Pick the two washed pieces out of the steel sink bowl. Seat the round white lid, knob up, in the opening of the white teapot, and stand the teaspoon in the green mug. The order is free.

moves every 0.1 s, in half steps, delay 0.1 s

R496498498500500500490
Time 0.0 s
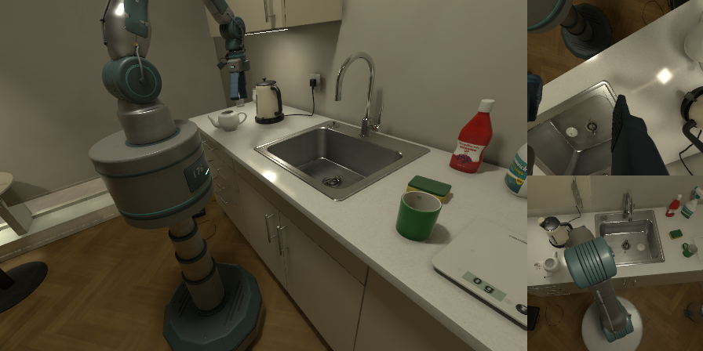C531 R469561513500600500523500597090e427428464

R509508495501498498500
R531526491504494497474
R553546486504492497500
R567558481504490495481
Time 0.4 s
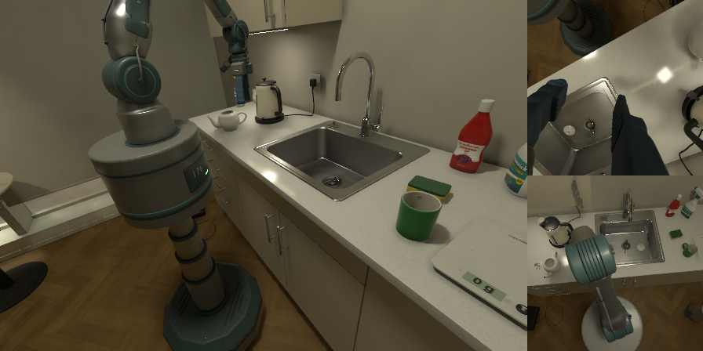C531 R474565512501600501520499598063e430429465

R572564479505488494500
R573566477504486491486
R573566477504486491500
R571566477504488491500
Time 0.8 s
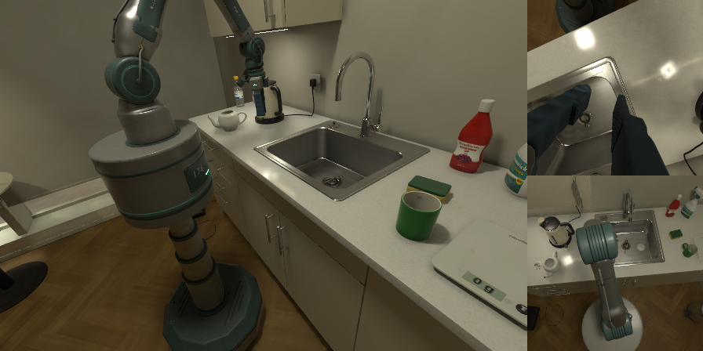C531 R492582508505600505509495599036e448440470

R571568477504488491500
R571568477503488493500
R570568478503488493500
R570568478504488491500
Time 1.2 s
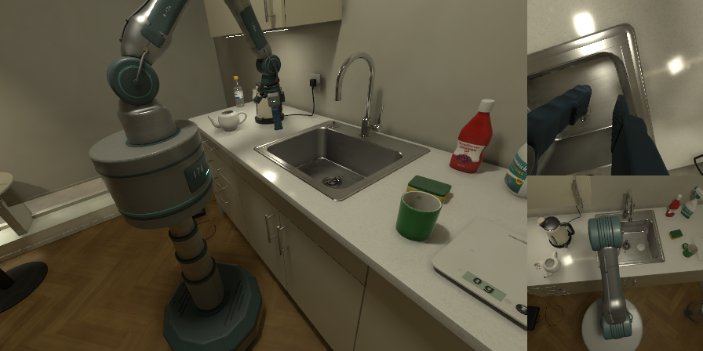C531 R506596504508599508501492600036e460448472

R571568481504488491500
R572568484504488491500
R572568484504488491500
R572566484504488491500
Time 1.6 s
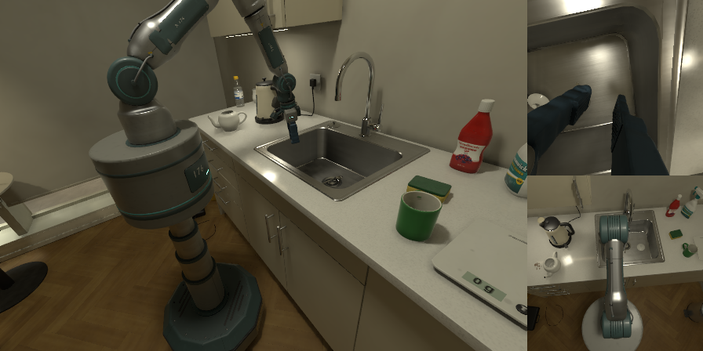C531 R523611500512599512491489599036e474463471

R573566482504488491500
R572566479504488491500
R571566477503488490500
R570566474503488490500
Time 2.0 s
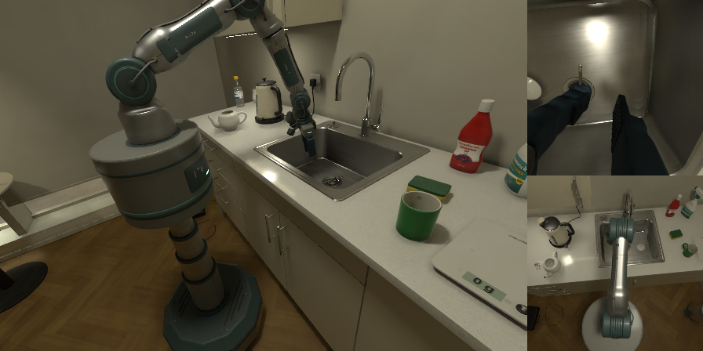C531 R541629496516597516480487597036e488483467

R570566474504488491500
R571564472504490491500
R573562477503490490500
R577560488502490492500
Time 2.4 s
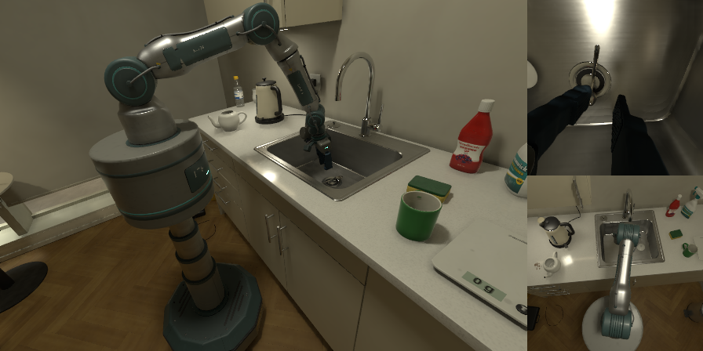C531 R555642491519596520472486595036e494497463

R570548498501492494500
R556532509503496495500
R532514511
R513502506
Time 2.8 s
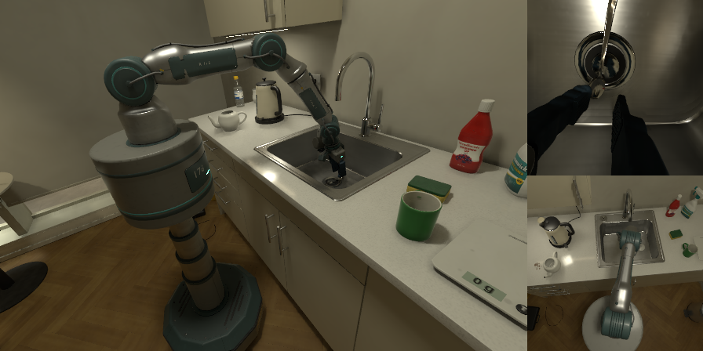C531 R570652491521595522467486593036e498517460

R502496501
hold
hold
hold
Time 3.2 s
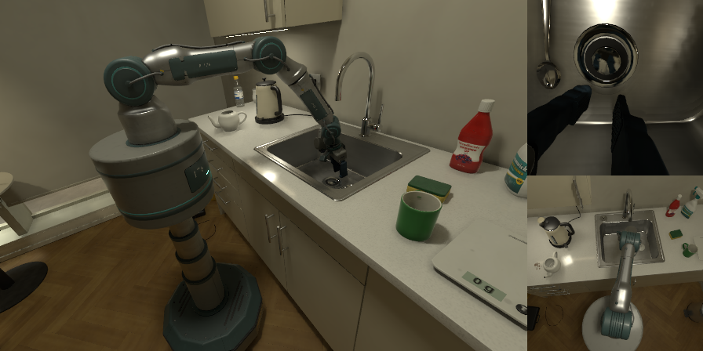C531 R570652491521595522467486593036e498518460

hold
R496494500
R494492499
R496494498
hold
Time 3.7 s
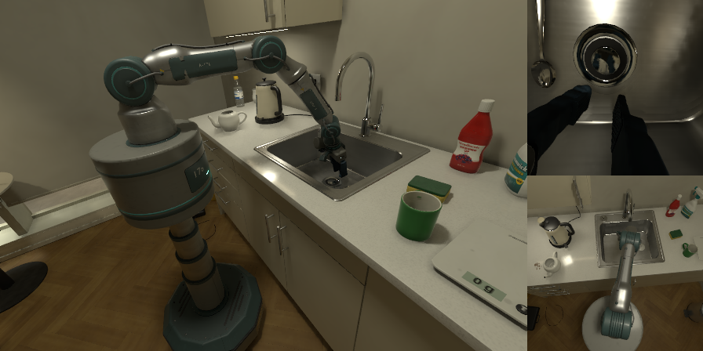C531 R570652492522595522467486593036e498517460

hold
R500490482501508503500
R501484465504518506497
R501480452507526508500
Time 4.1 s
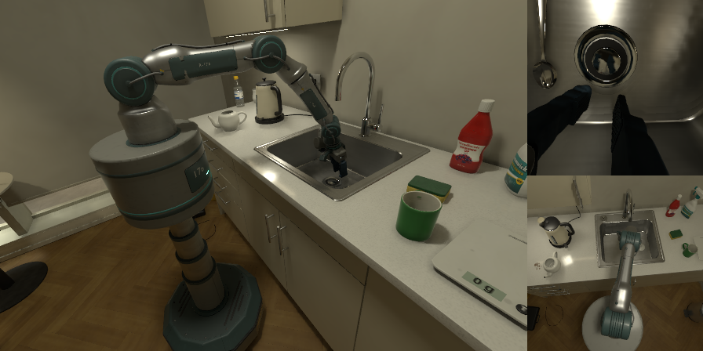C531 R570651489521595522472485595036e498516458

R500480445508528511500
R504480440508530511500
R504482440507532512500
R502486441507532512500
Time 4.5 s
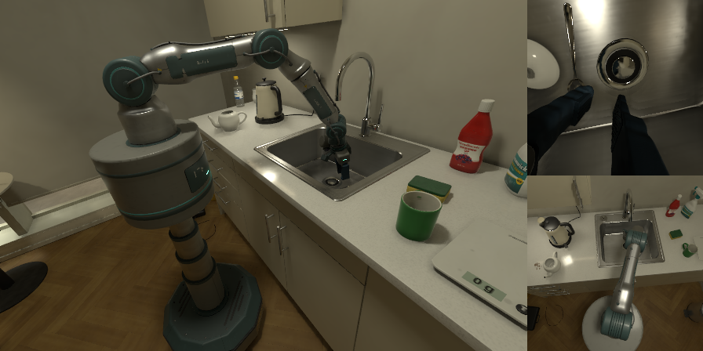C531 R571648479519595523491479597033e500513451

R504486442507530512496
R504490442506530512500
R504492440506532512500
R504496440506532512500
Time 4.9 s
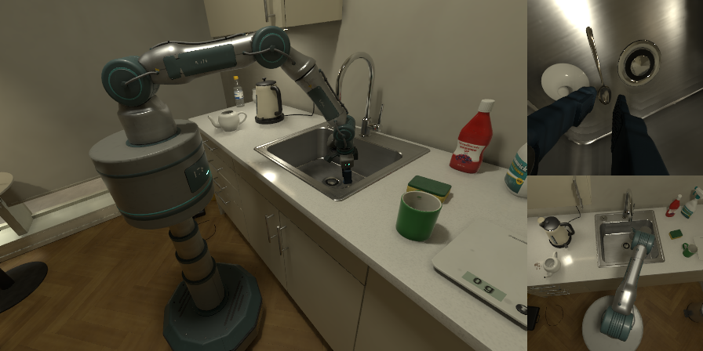C531 R573646466516596524517474595029e501512443

R503502444506530512500
R502510454505524509500
R500514467504516506497
R499508484501508503500
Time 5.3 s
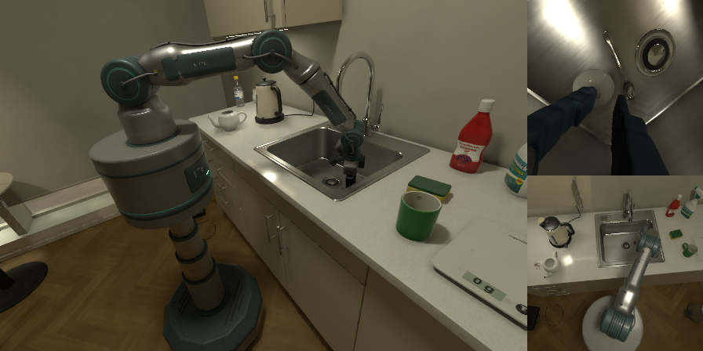C531 R574647454513596524539472588029e502514435

hold
hold
R496498498
hold
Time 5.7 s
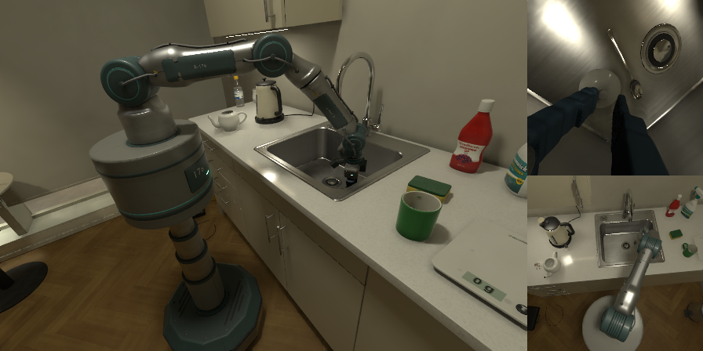C531 R574648452512596524543473586026e502516434

hold
hold
R496510500
R494522499
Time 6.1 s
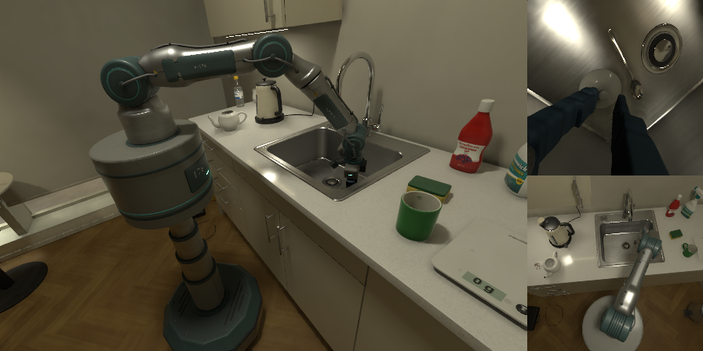C531 R574649452513596524543473586026e502516434

R494524499
R496516498
R495514496
R495510496
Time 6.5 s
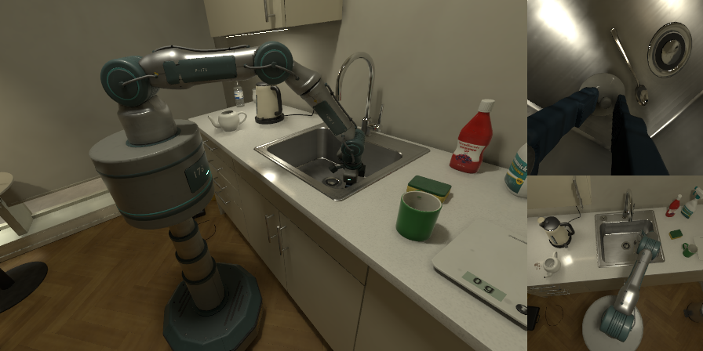C531 R574654452512596524543473586026e502521434

R495504496
hold
hold
R498498499502502501490
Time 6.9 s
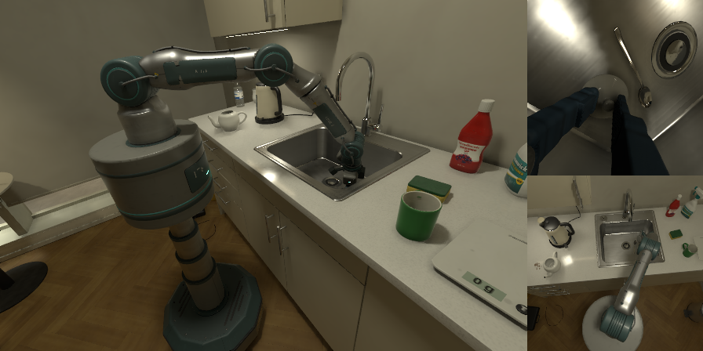C531 R573655452512596524543473586025e502522434

hold
hold
R497498501501500498494
hold
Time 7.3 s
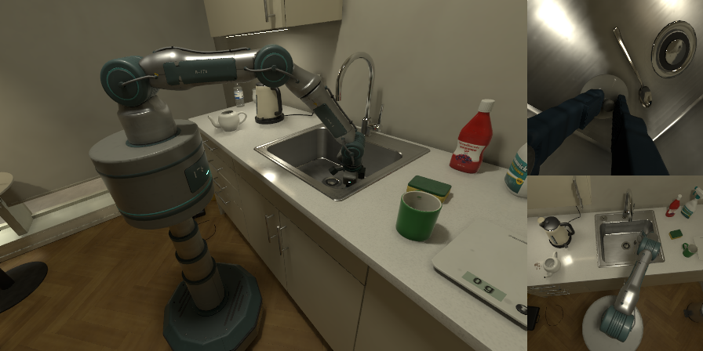C531 R573655452512596525544472586017e502522433

hold
hold
hold
R486470502500498500500
R472444508
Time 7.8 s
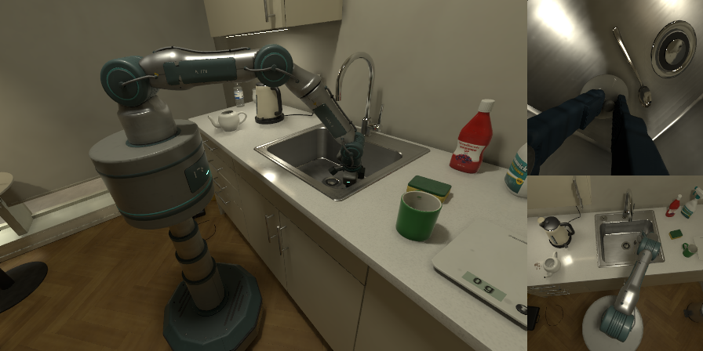C531 R573655452512596525543472586017e502522434

R454426518498496499500
R435424524499492502500
R426424529499492502500
R424428534501492503500
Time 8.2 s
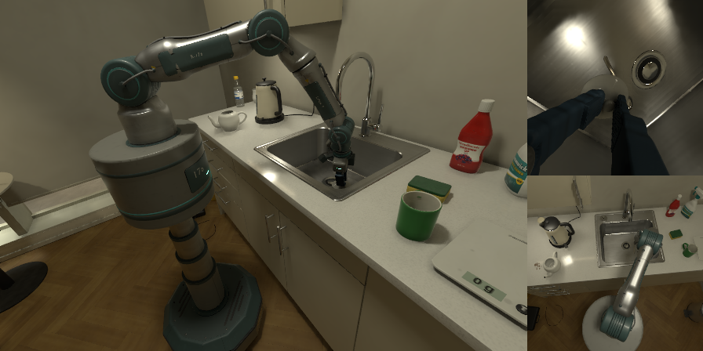C531 R562640456513596525540472587017e500503436

R422432538501492503500
R420436541499492502500
R419442548499490502500
R420446550501490503500
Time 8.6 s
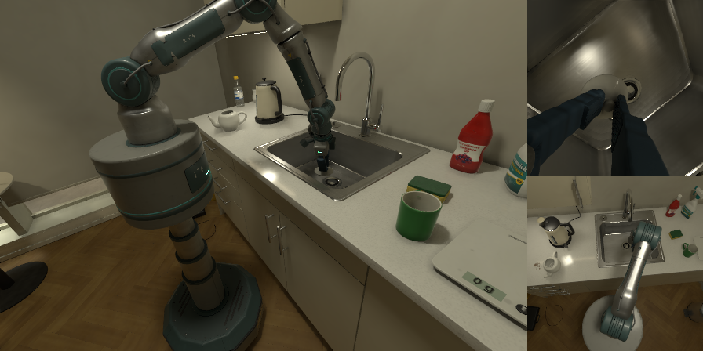C531 R543625466511596525534473590017e492479444

R420450555501490503500
R420454559502490501500
R423460567500490500500
R426464571500492500500
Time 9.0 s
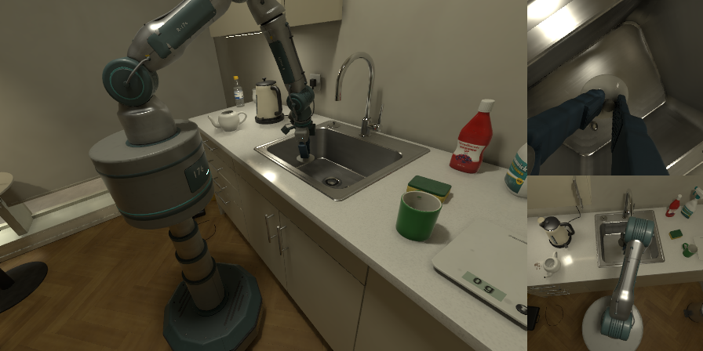C531 R526615479509596525528473592017e484466453

R427466574501492503500
R429466574501492503500
R430468575502492501500
R431466578502492501500
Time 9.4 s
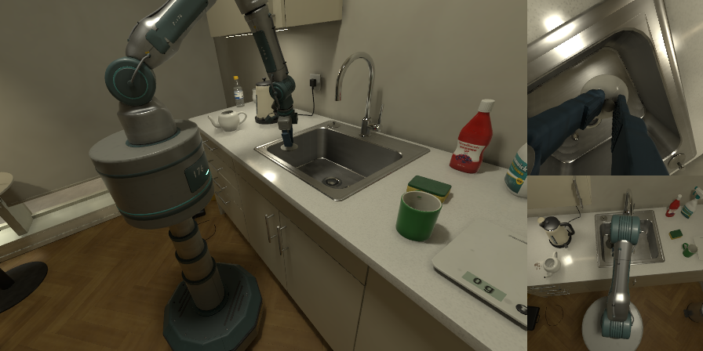C531 R513609494507596525523474594017e476460461

R432464576502492501500
R433462574502494501500
R434460573502494501500
R432456572
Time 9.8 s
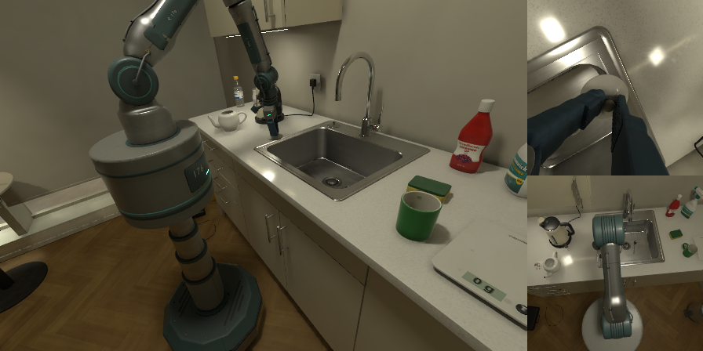C531 R497601513505596526518473595017e462452474

R432456572502496501500
R432454572502494501500
R434454573500494500500
R435456575500494500500
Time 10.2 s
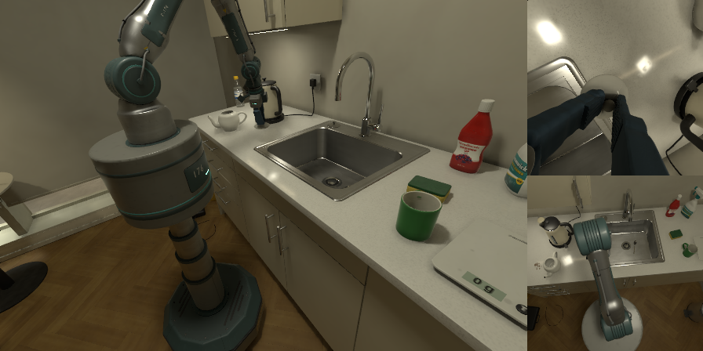C531 R484592526505596526515473595017e452447479

R436460578502494501500
R438462579502494501500
R437466581501494503500
R440470584502492501500
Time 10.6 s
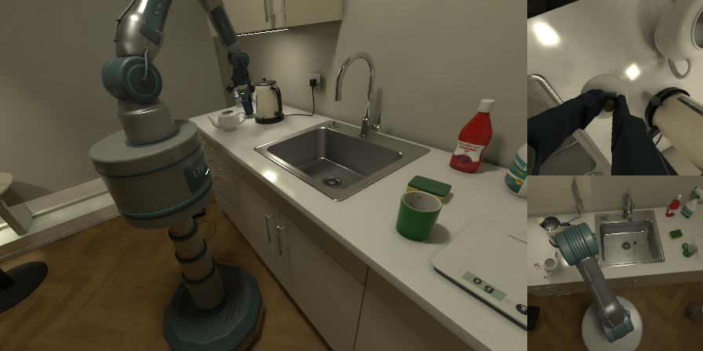C531 R469584546503597526510474596017e437443486

R441476587502492501500
R441480589502490501500
R445488591502490501500
R450494589504490502500
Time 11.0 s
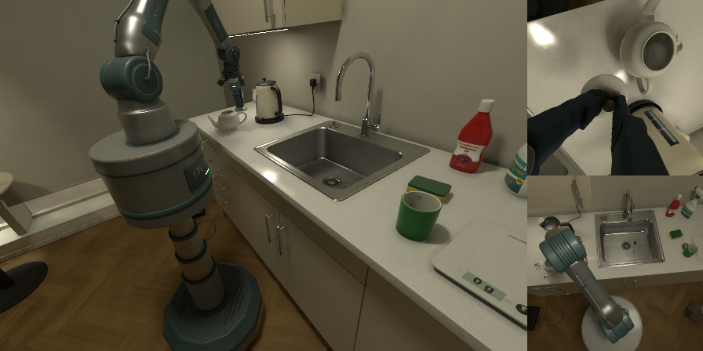C531 R458580563502596526504474596017e431444491

R462498575504490502500
R471500555502492501500
R484498528
hold
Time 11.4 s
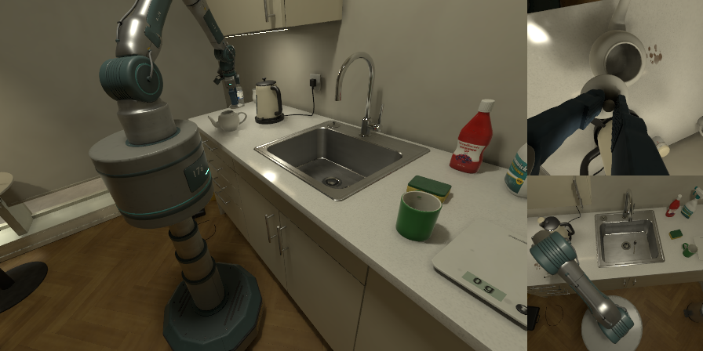C531 R450581578500596527498473596017e427449499

R499496497
hold
hold
hold
R499500497
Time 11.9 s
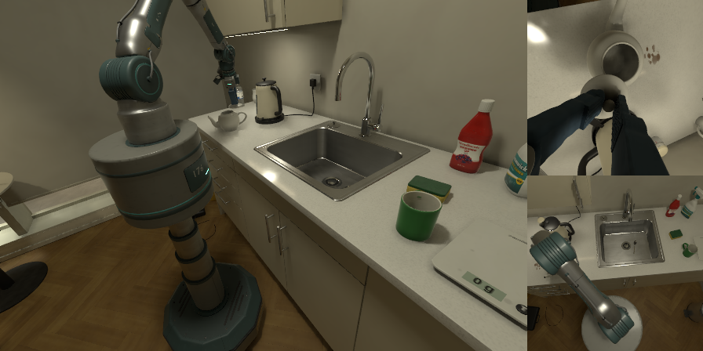C531 R450580578499596527498473596017e427450500

hold
hold
hold
R477498507
R453500515503498499500
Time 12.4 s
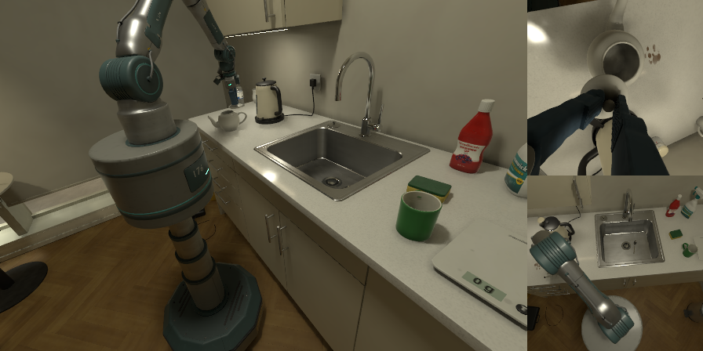C531 R450581578499596527498473596017e426450500

R439504520
R439510520
R455518514
R474524508
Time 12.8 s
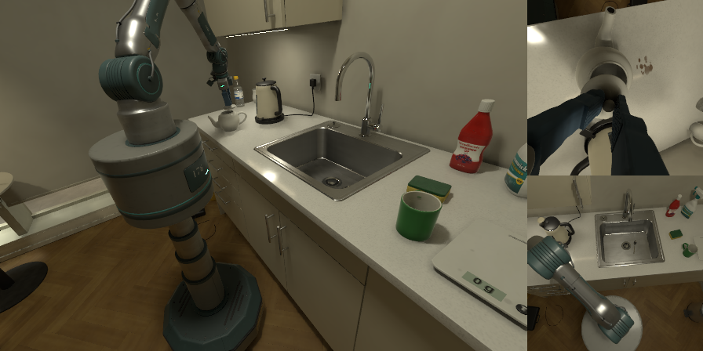C531 R438583583500596528497472596017e421451504

R490522502
R496518498
R499514497
R499510497
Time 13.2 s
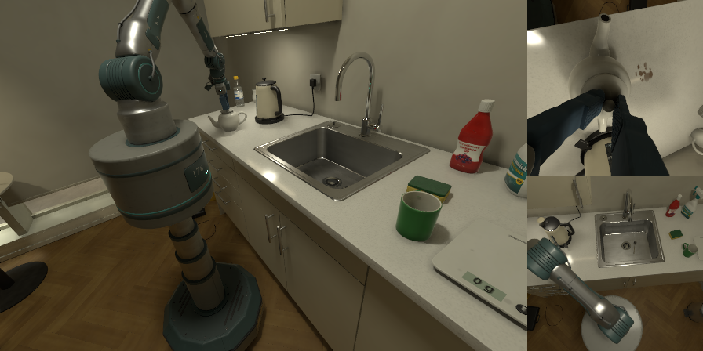C531 R436588584500596528497472596017e421454506

R498504499
hold
hold
R498498499500500500510
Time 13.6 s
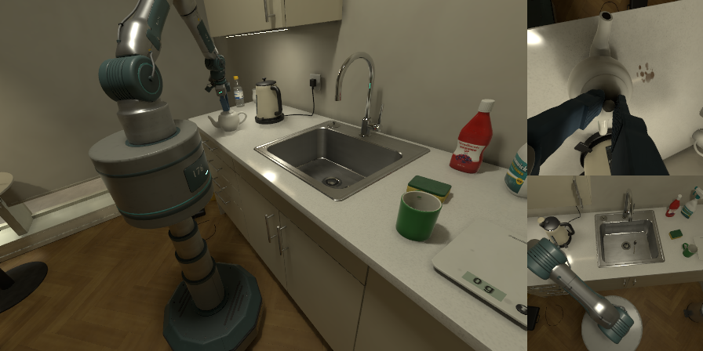C531 R436589584500596528497472596017e421455507

R498498499500500500508
R498498499
R498500499502500501503
hold
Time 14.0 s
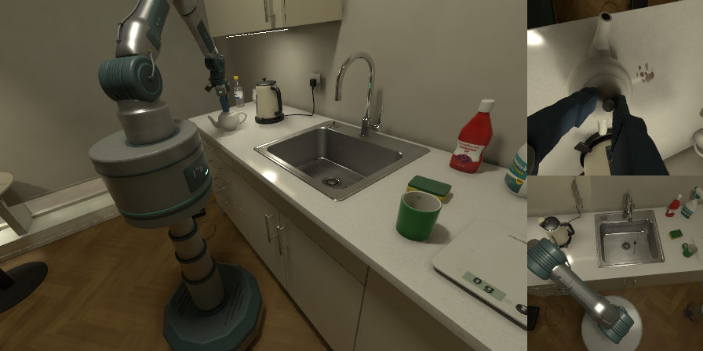C531 R436589584499596528497472596025e421455507

hold
hold
hold
hold
R505472494
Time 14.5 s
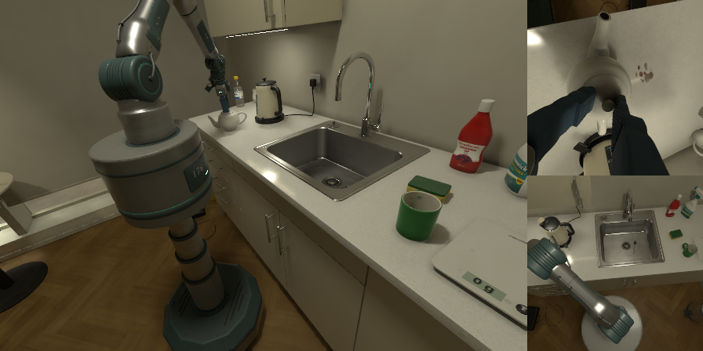C531 R436589584499596529497471596029e421455507

R517450484498500499503
R540462457499498497500
R565494434497496496505
R578516425
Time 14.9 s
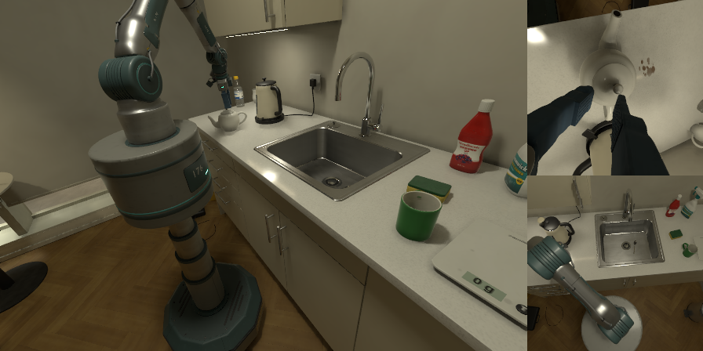C531 R445583576500596528496472596034e425449500

R578524425497498496500
R576528425497496496500
R576528425497496496500
R576530425495498496500
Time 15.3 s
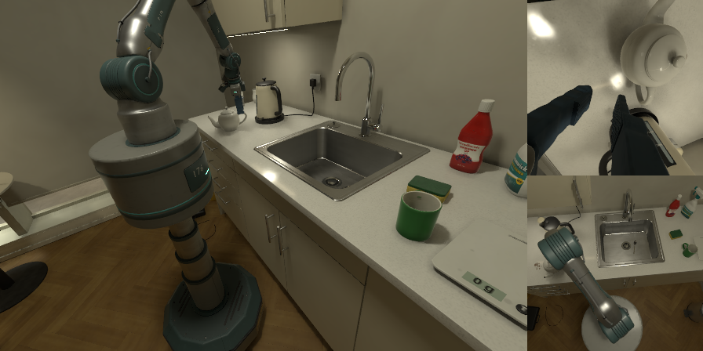C531 R460588562501596527493474596034e433449496

R576530425495498496500
R576530425
R575530427497498496500
R577530428497496496500
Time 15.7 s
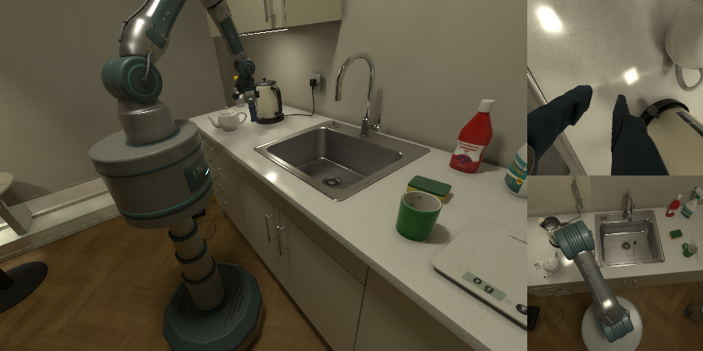C531 R480596544502597525490476597034e448452490

R575532427497496496500
R575530427497498496500
R575530427495498496500
R574530425495498496500
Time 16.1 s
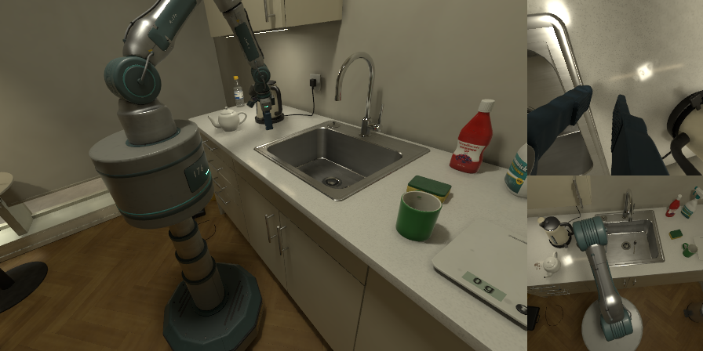C531 R495602531503597523488477597034e458456486

R574532425497496496500
R572530424497496496500
R569530422495498496500
R567530421495496496500
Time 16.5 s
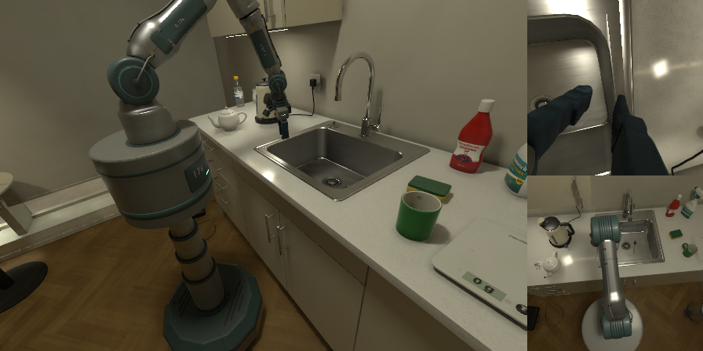C531 R514611513504598521484480597034e473464475

R566530418495496496500
R562532417495496496500
R562534417495496493500
R563538419495494493500
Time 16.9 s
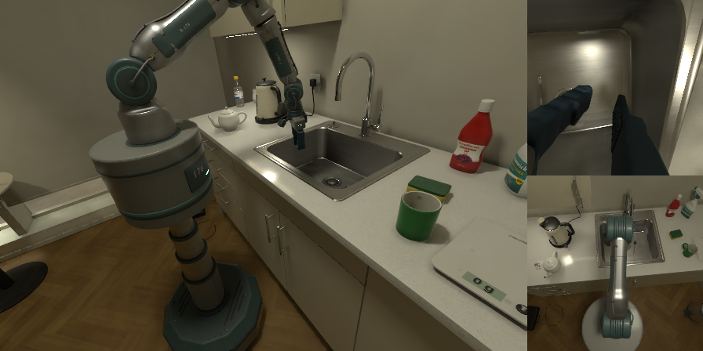C531 R527617497506598519481483597034e480470468

R563542424495494496500
R563548428495496496500
R565552434494496495500
R568556442495496496500
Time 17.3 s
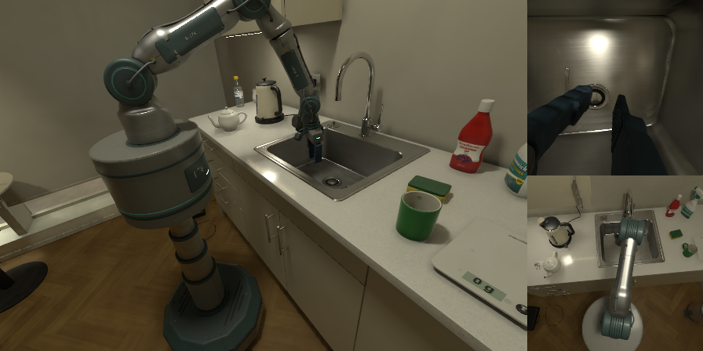C531 R541628481508598516476486596034e490480458

R570560447495496496500
R573564455
R575564463498498495500
R578564476498498495500
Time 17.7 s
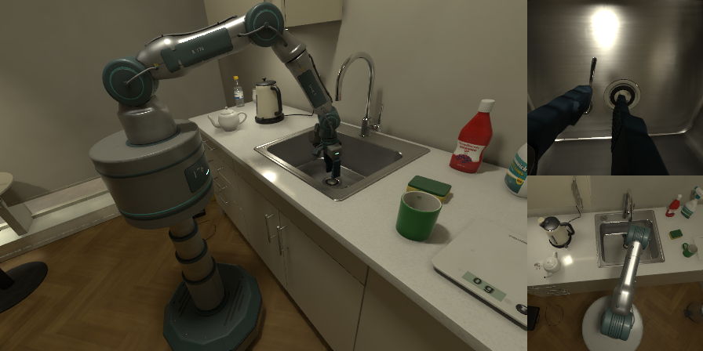C531 R560644470509599514473489596034e499503450

R579560487497498496500
R568546502
R550528511
R526510510500500496500
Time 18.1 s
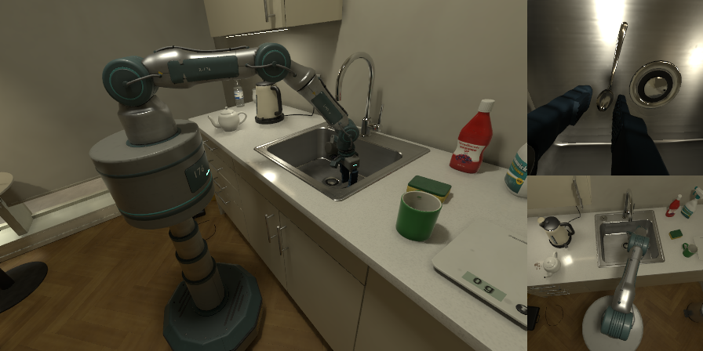C531 R574654468509599512472491595034e501522448

R506500505
hold
hold
hold
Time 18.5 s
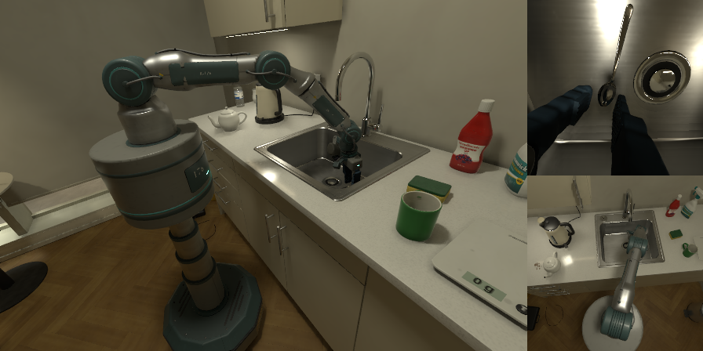C531 R577655469511599512472491595034e500527449

hold
R497496501
hold
R497496501
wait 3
R496498498
R496500498
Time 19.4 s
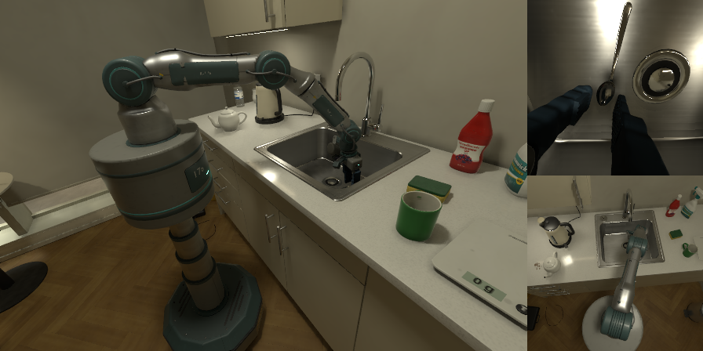C531 R577655470511599512472491595034e500527449

R498504499500498500500
R498504499
R496506498
R496506498
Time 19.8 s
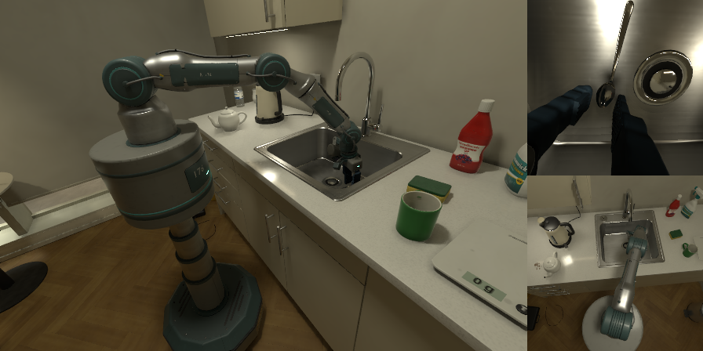C531 R577657470511599512471491595034e500529449

R496508498
R498508499
R499508497
R499506497
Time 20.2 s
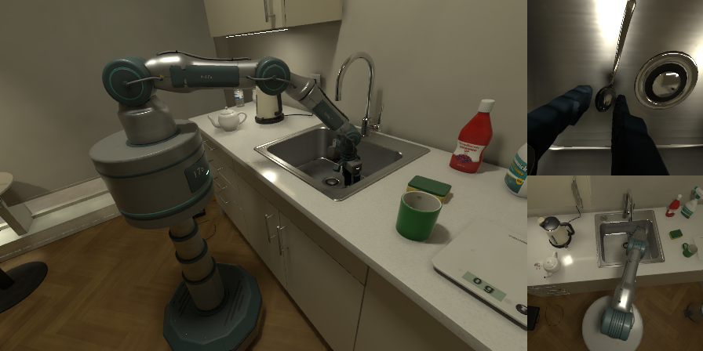C531 R577659470511599512471491595034e500532449

R496508498
R496496498
hold
hold
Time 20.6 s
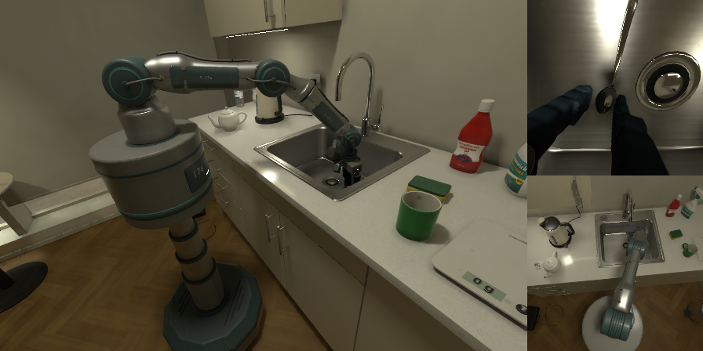C531 R577660470511599512471491595034e500533449

hold
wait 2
R496496498500500500488
hold
hold
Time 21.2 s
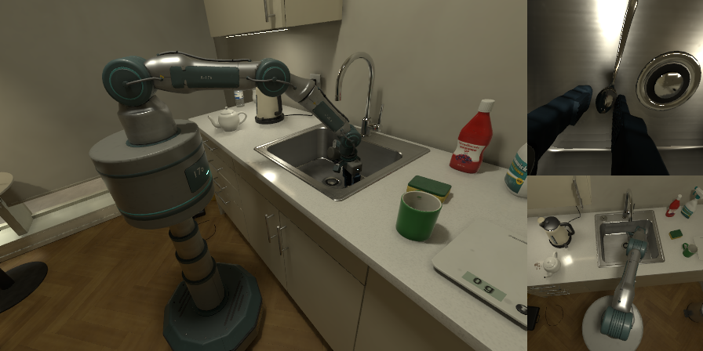C531 R577660470511599512471491595034e500533449

R497496501500500500493
R498498499500500500490
R496498498500498500478
R496498498
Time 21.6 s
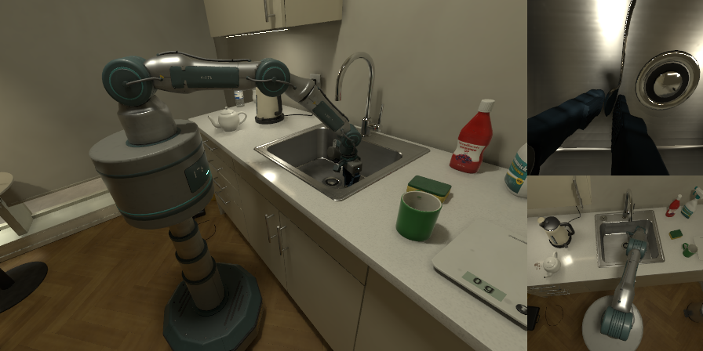C531 R577659470510599512471491595015e500533449

R496500498501500498500
hold
hold
R494472488501500498500
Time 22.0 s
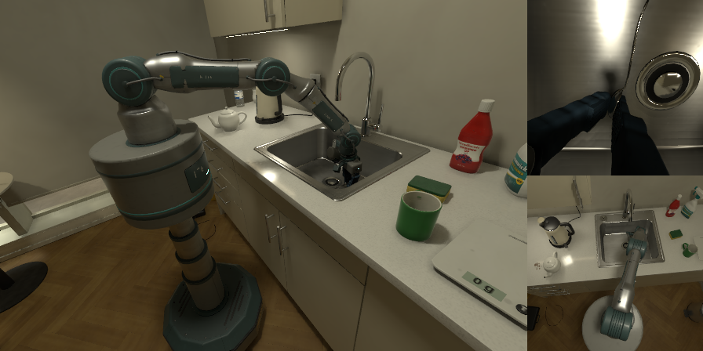C531 R577659470511599513470491595009e500532449

R493444479504498497500
R497418465506496492500
R497410452509494491500
R500406445510492489500
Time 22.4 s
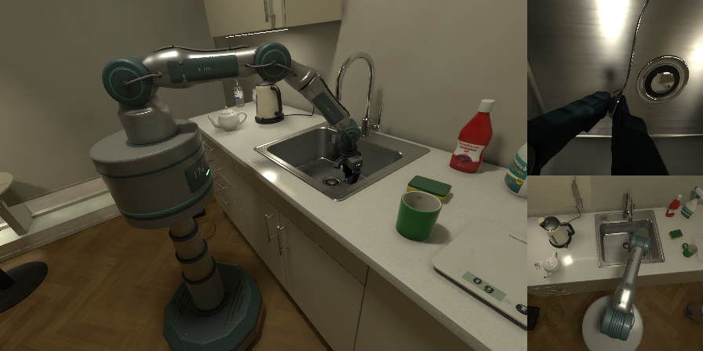C531 R576647464516597516468490594009e501512443

R503408444511492487500
R503410444511492487500
R504410442512492488500
R504410442511492486500
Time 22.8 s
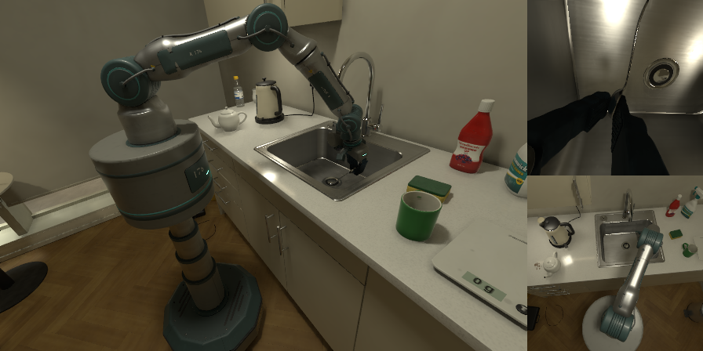C531 R577630454523594524462486591009e499498435

R501410443512492484500
R498410444512492484500
R499410442512492484500
R498412439510492483500
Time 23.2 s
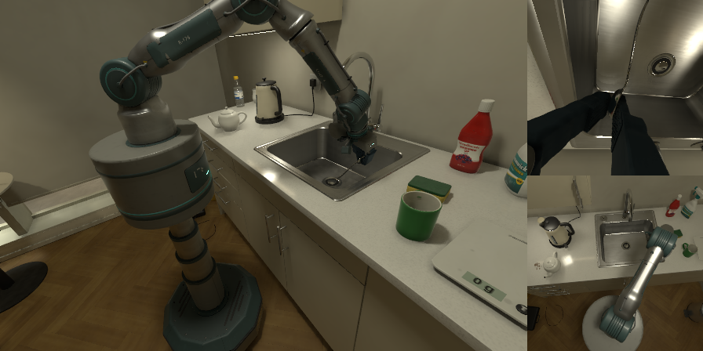C531 R578611441532589534455483588009e494482424

R500416436511492481500
R500420431511490481500
R502424426512490479500
R506428423514492480500
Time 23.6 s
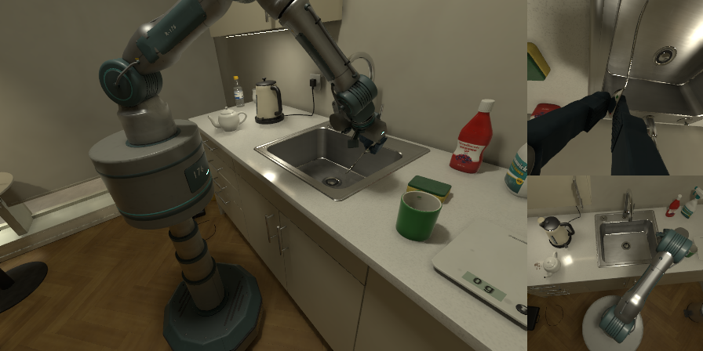C531 R578591425542579544446483582009e486471409

R507432421513492477500
R509438418513492477500
R510440414513494477500
R510444414511494477500
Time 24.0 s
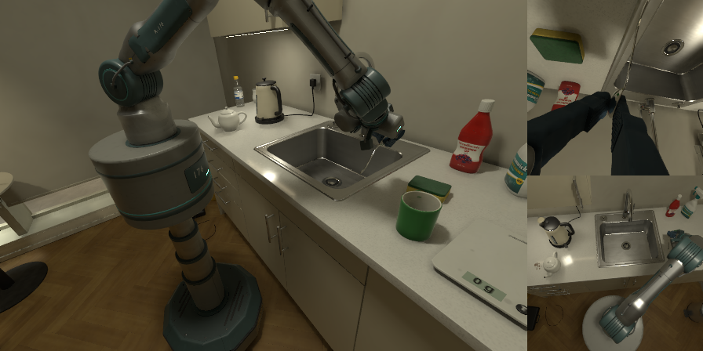C531 R580578409550568553439484578009e482470400

R511448412512494475500
R512450410512494475500
R513454409512494475500
R514460407513496473500
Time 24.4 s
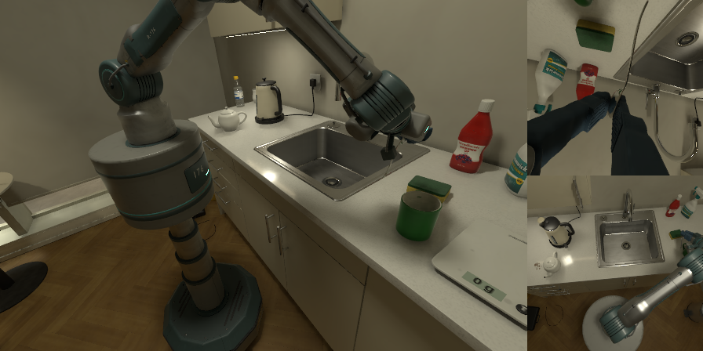C531 R583567390558553562433488573009e479475386

R514468411512496475500
R511484427509498478500
R506498450506500483500
R504502478504500491500
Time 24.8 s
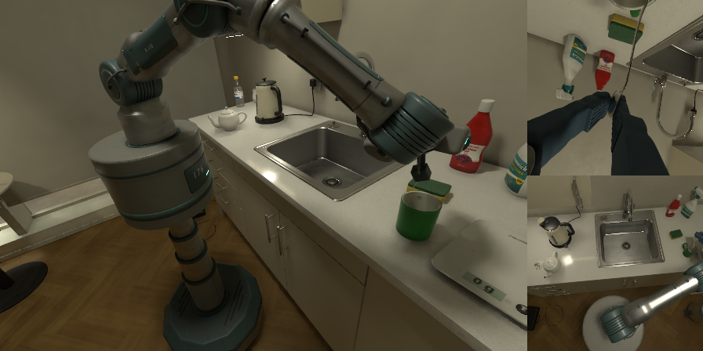C531 R586561369564536568429496570009e478492373

hold
hold
hold
hold
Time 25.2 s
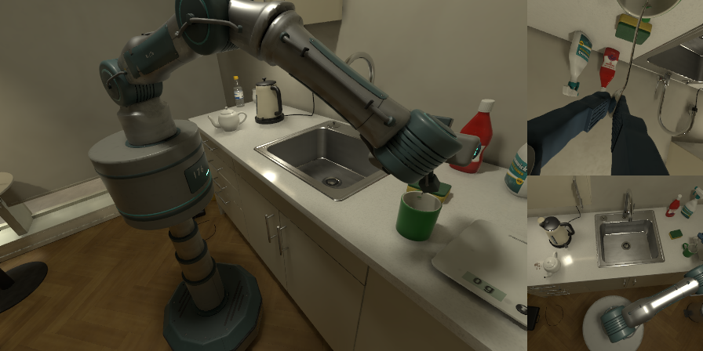C531 R587561367565533568428496570009e478494372

hold
hold
R497498505
hold
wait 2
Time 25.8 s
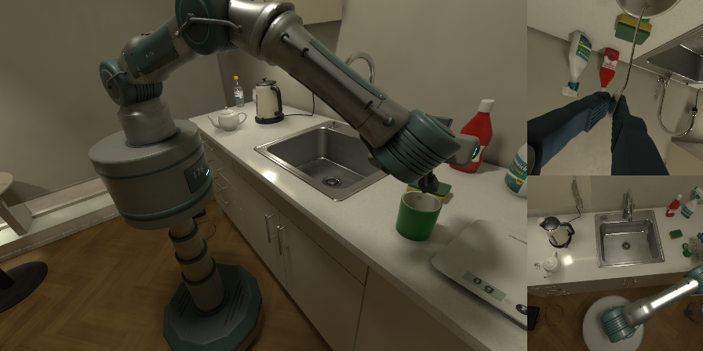C531 R587561367565533568428496570009e478494372

R495524502
R493556501
R494576499
R494576499500502500500
R491570500
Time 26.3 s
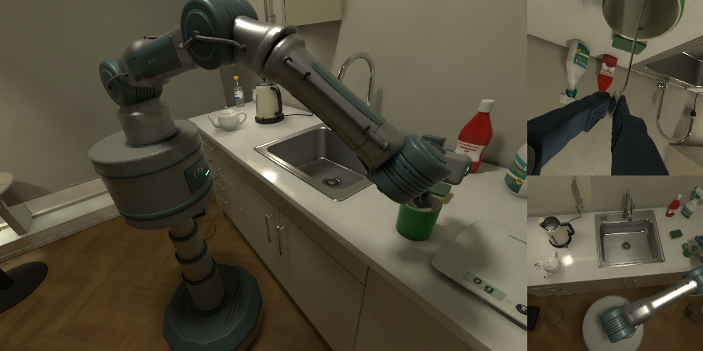C531 R586572366565533569428496570009e479501371

R491558500
R494544499
R496530500500500500517
R496514503
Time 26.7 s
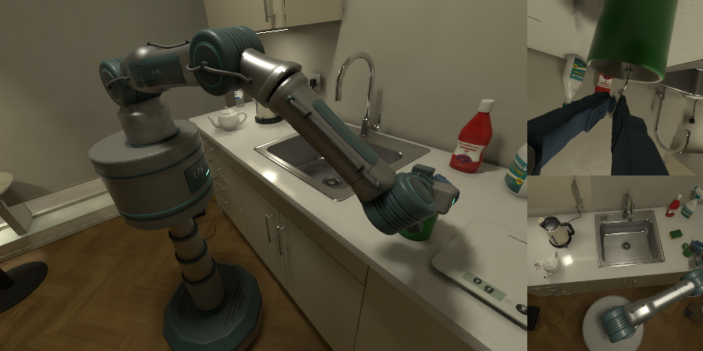C531 R585586366565533568429496570009e480512369

hold
hold
hold
hold
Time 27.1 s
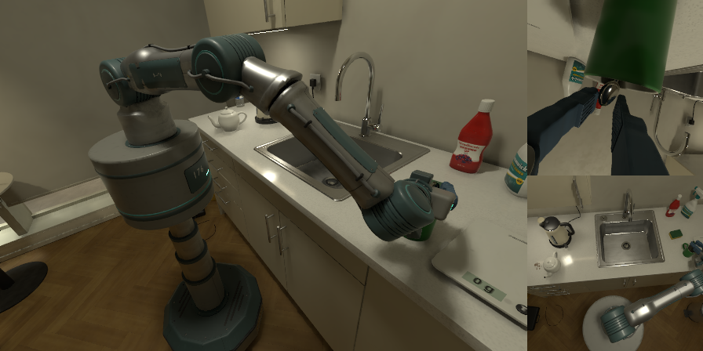C531 R585588366565533568429496570026e480514369

hold
hold
R488476497
R479454488498500499500
R472434480
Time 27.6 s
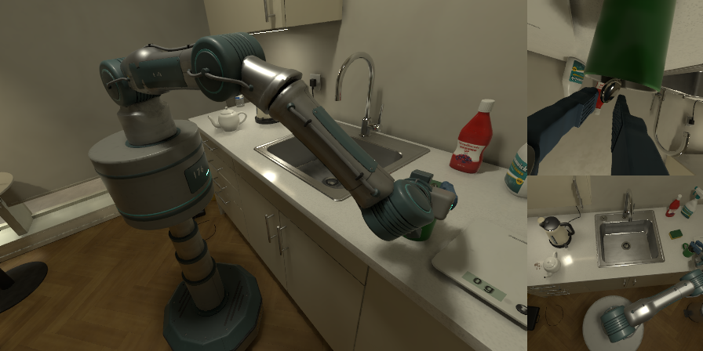C531 R585586365565533568429496570026e479512369

R470424479500500500516
R476416482
R480414486500498500534
R489426495
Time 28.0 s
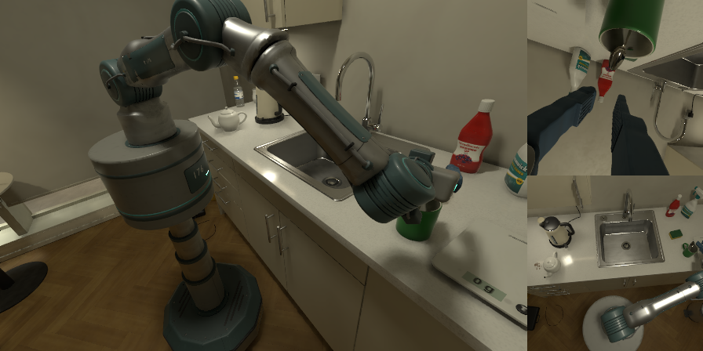C531 R579571360566533568429496571038e475497367

R496444500
R498470504500500500500
hold
R498496504
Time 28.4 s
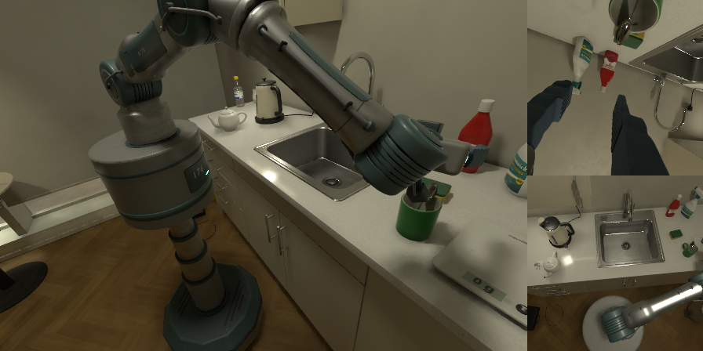C531 R578559359565533568429496570060e473490368

hold
hold
hold
hold
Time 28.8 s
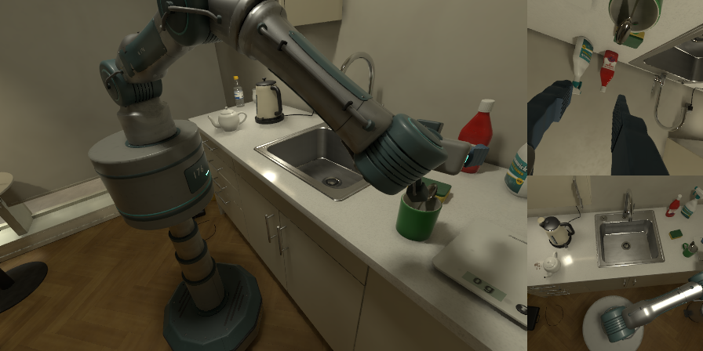C531 R578559359565533568429496570060e473490368

R498496504
hold
hold
hold
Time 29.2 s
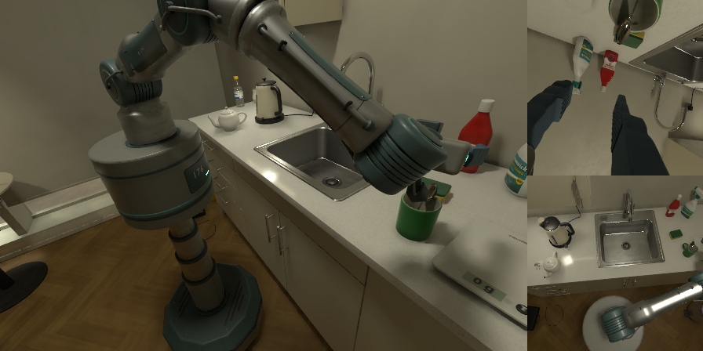C531 R578559359565533568429496570060e473490368

done
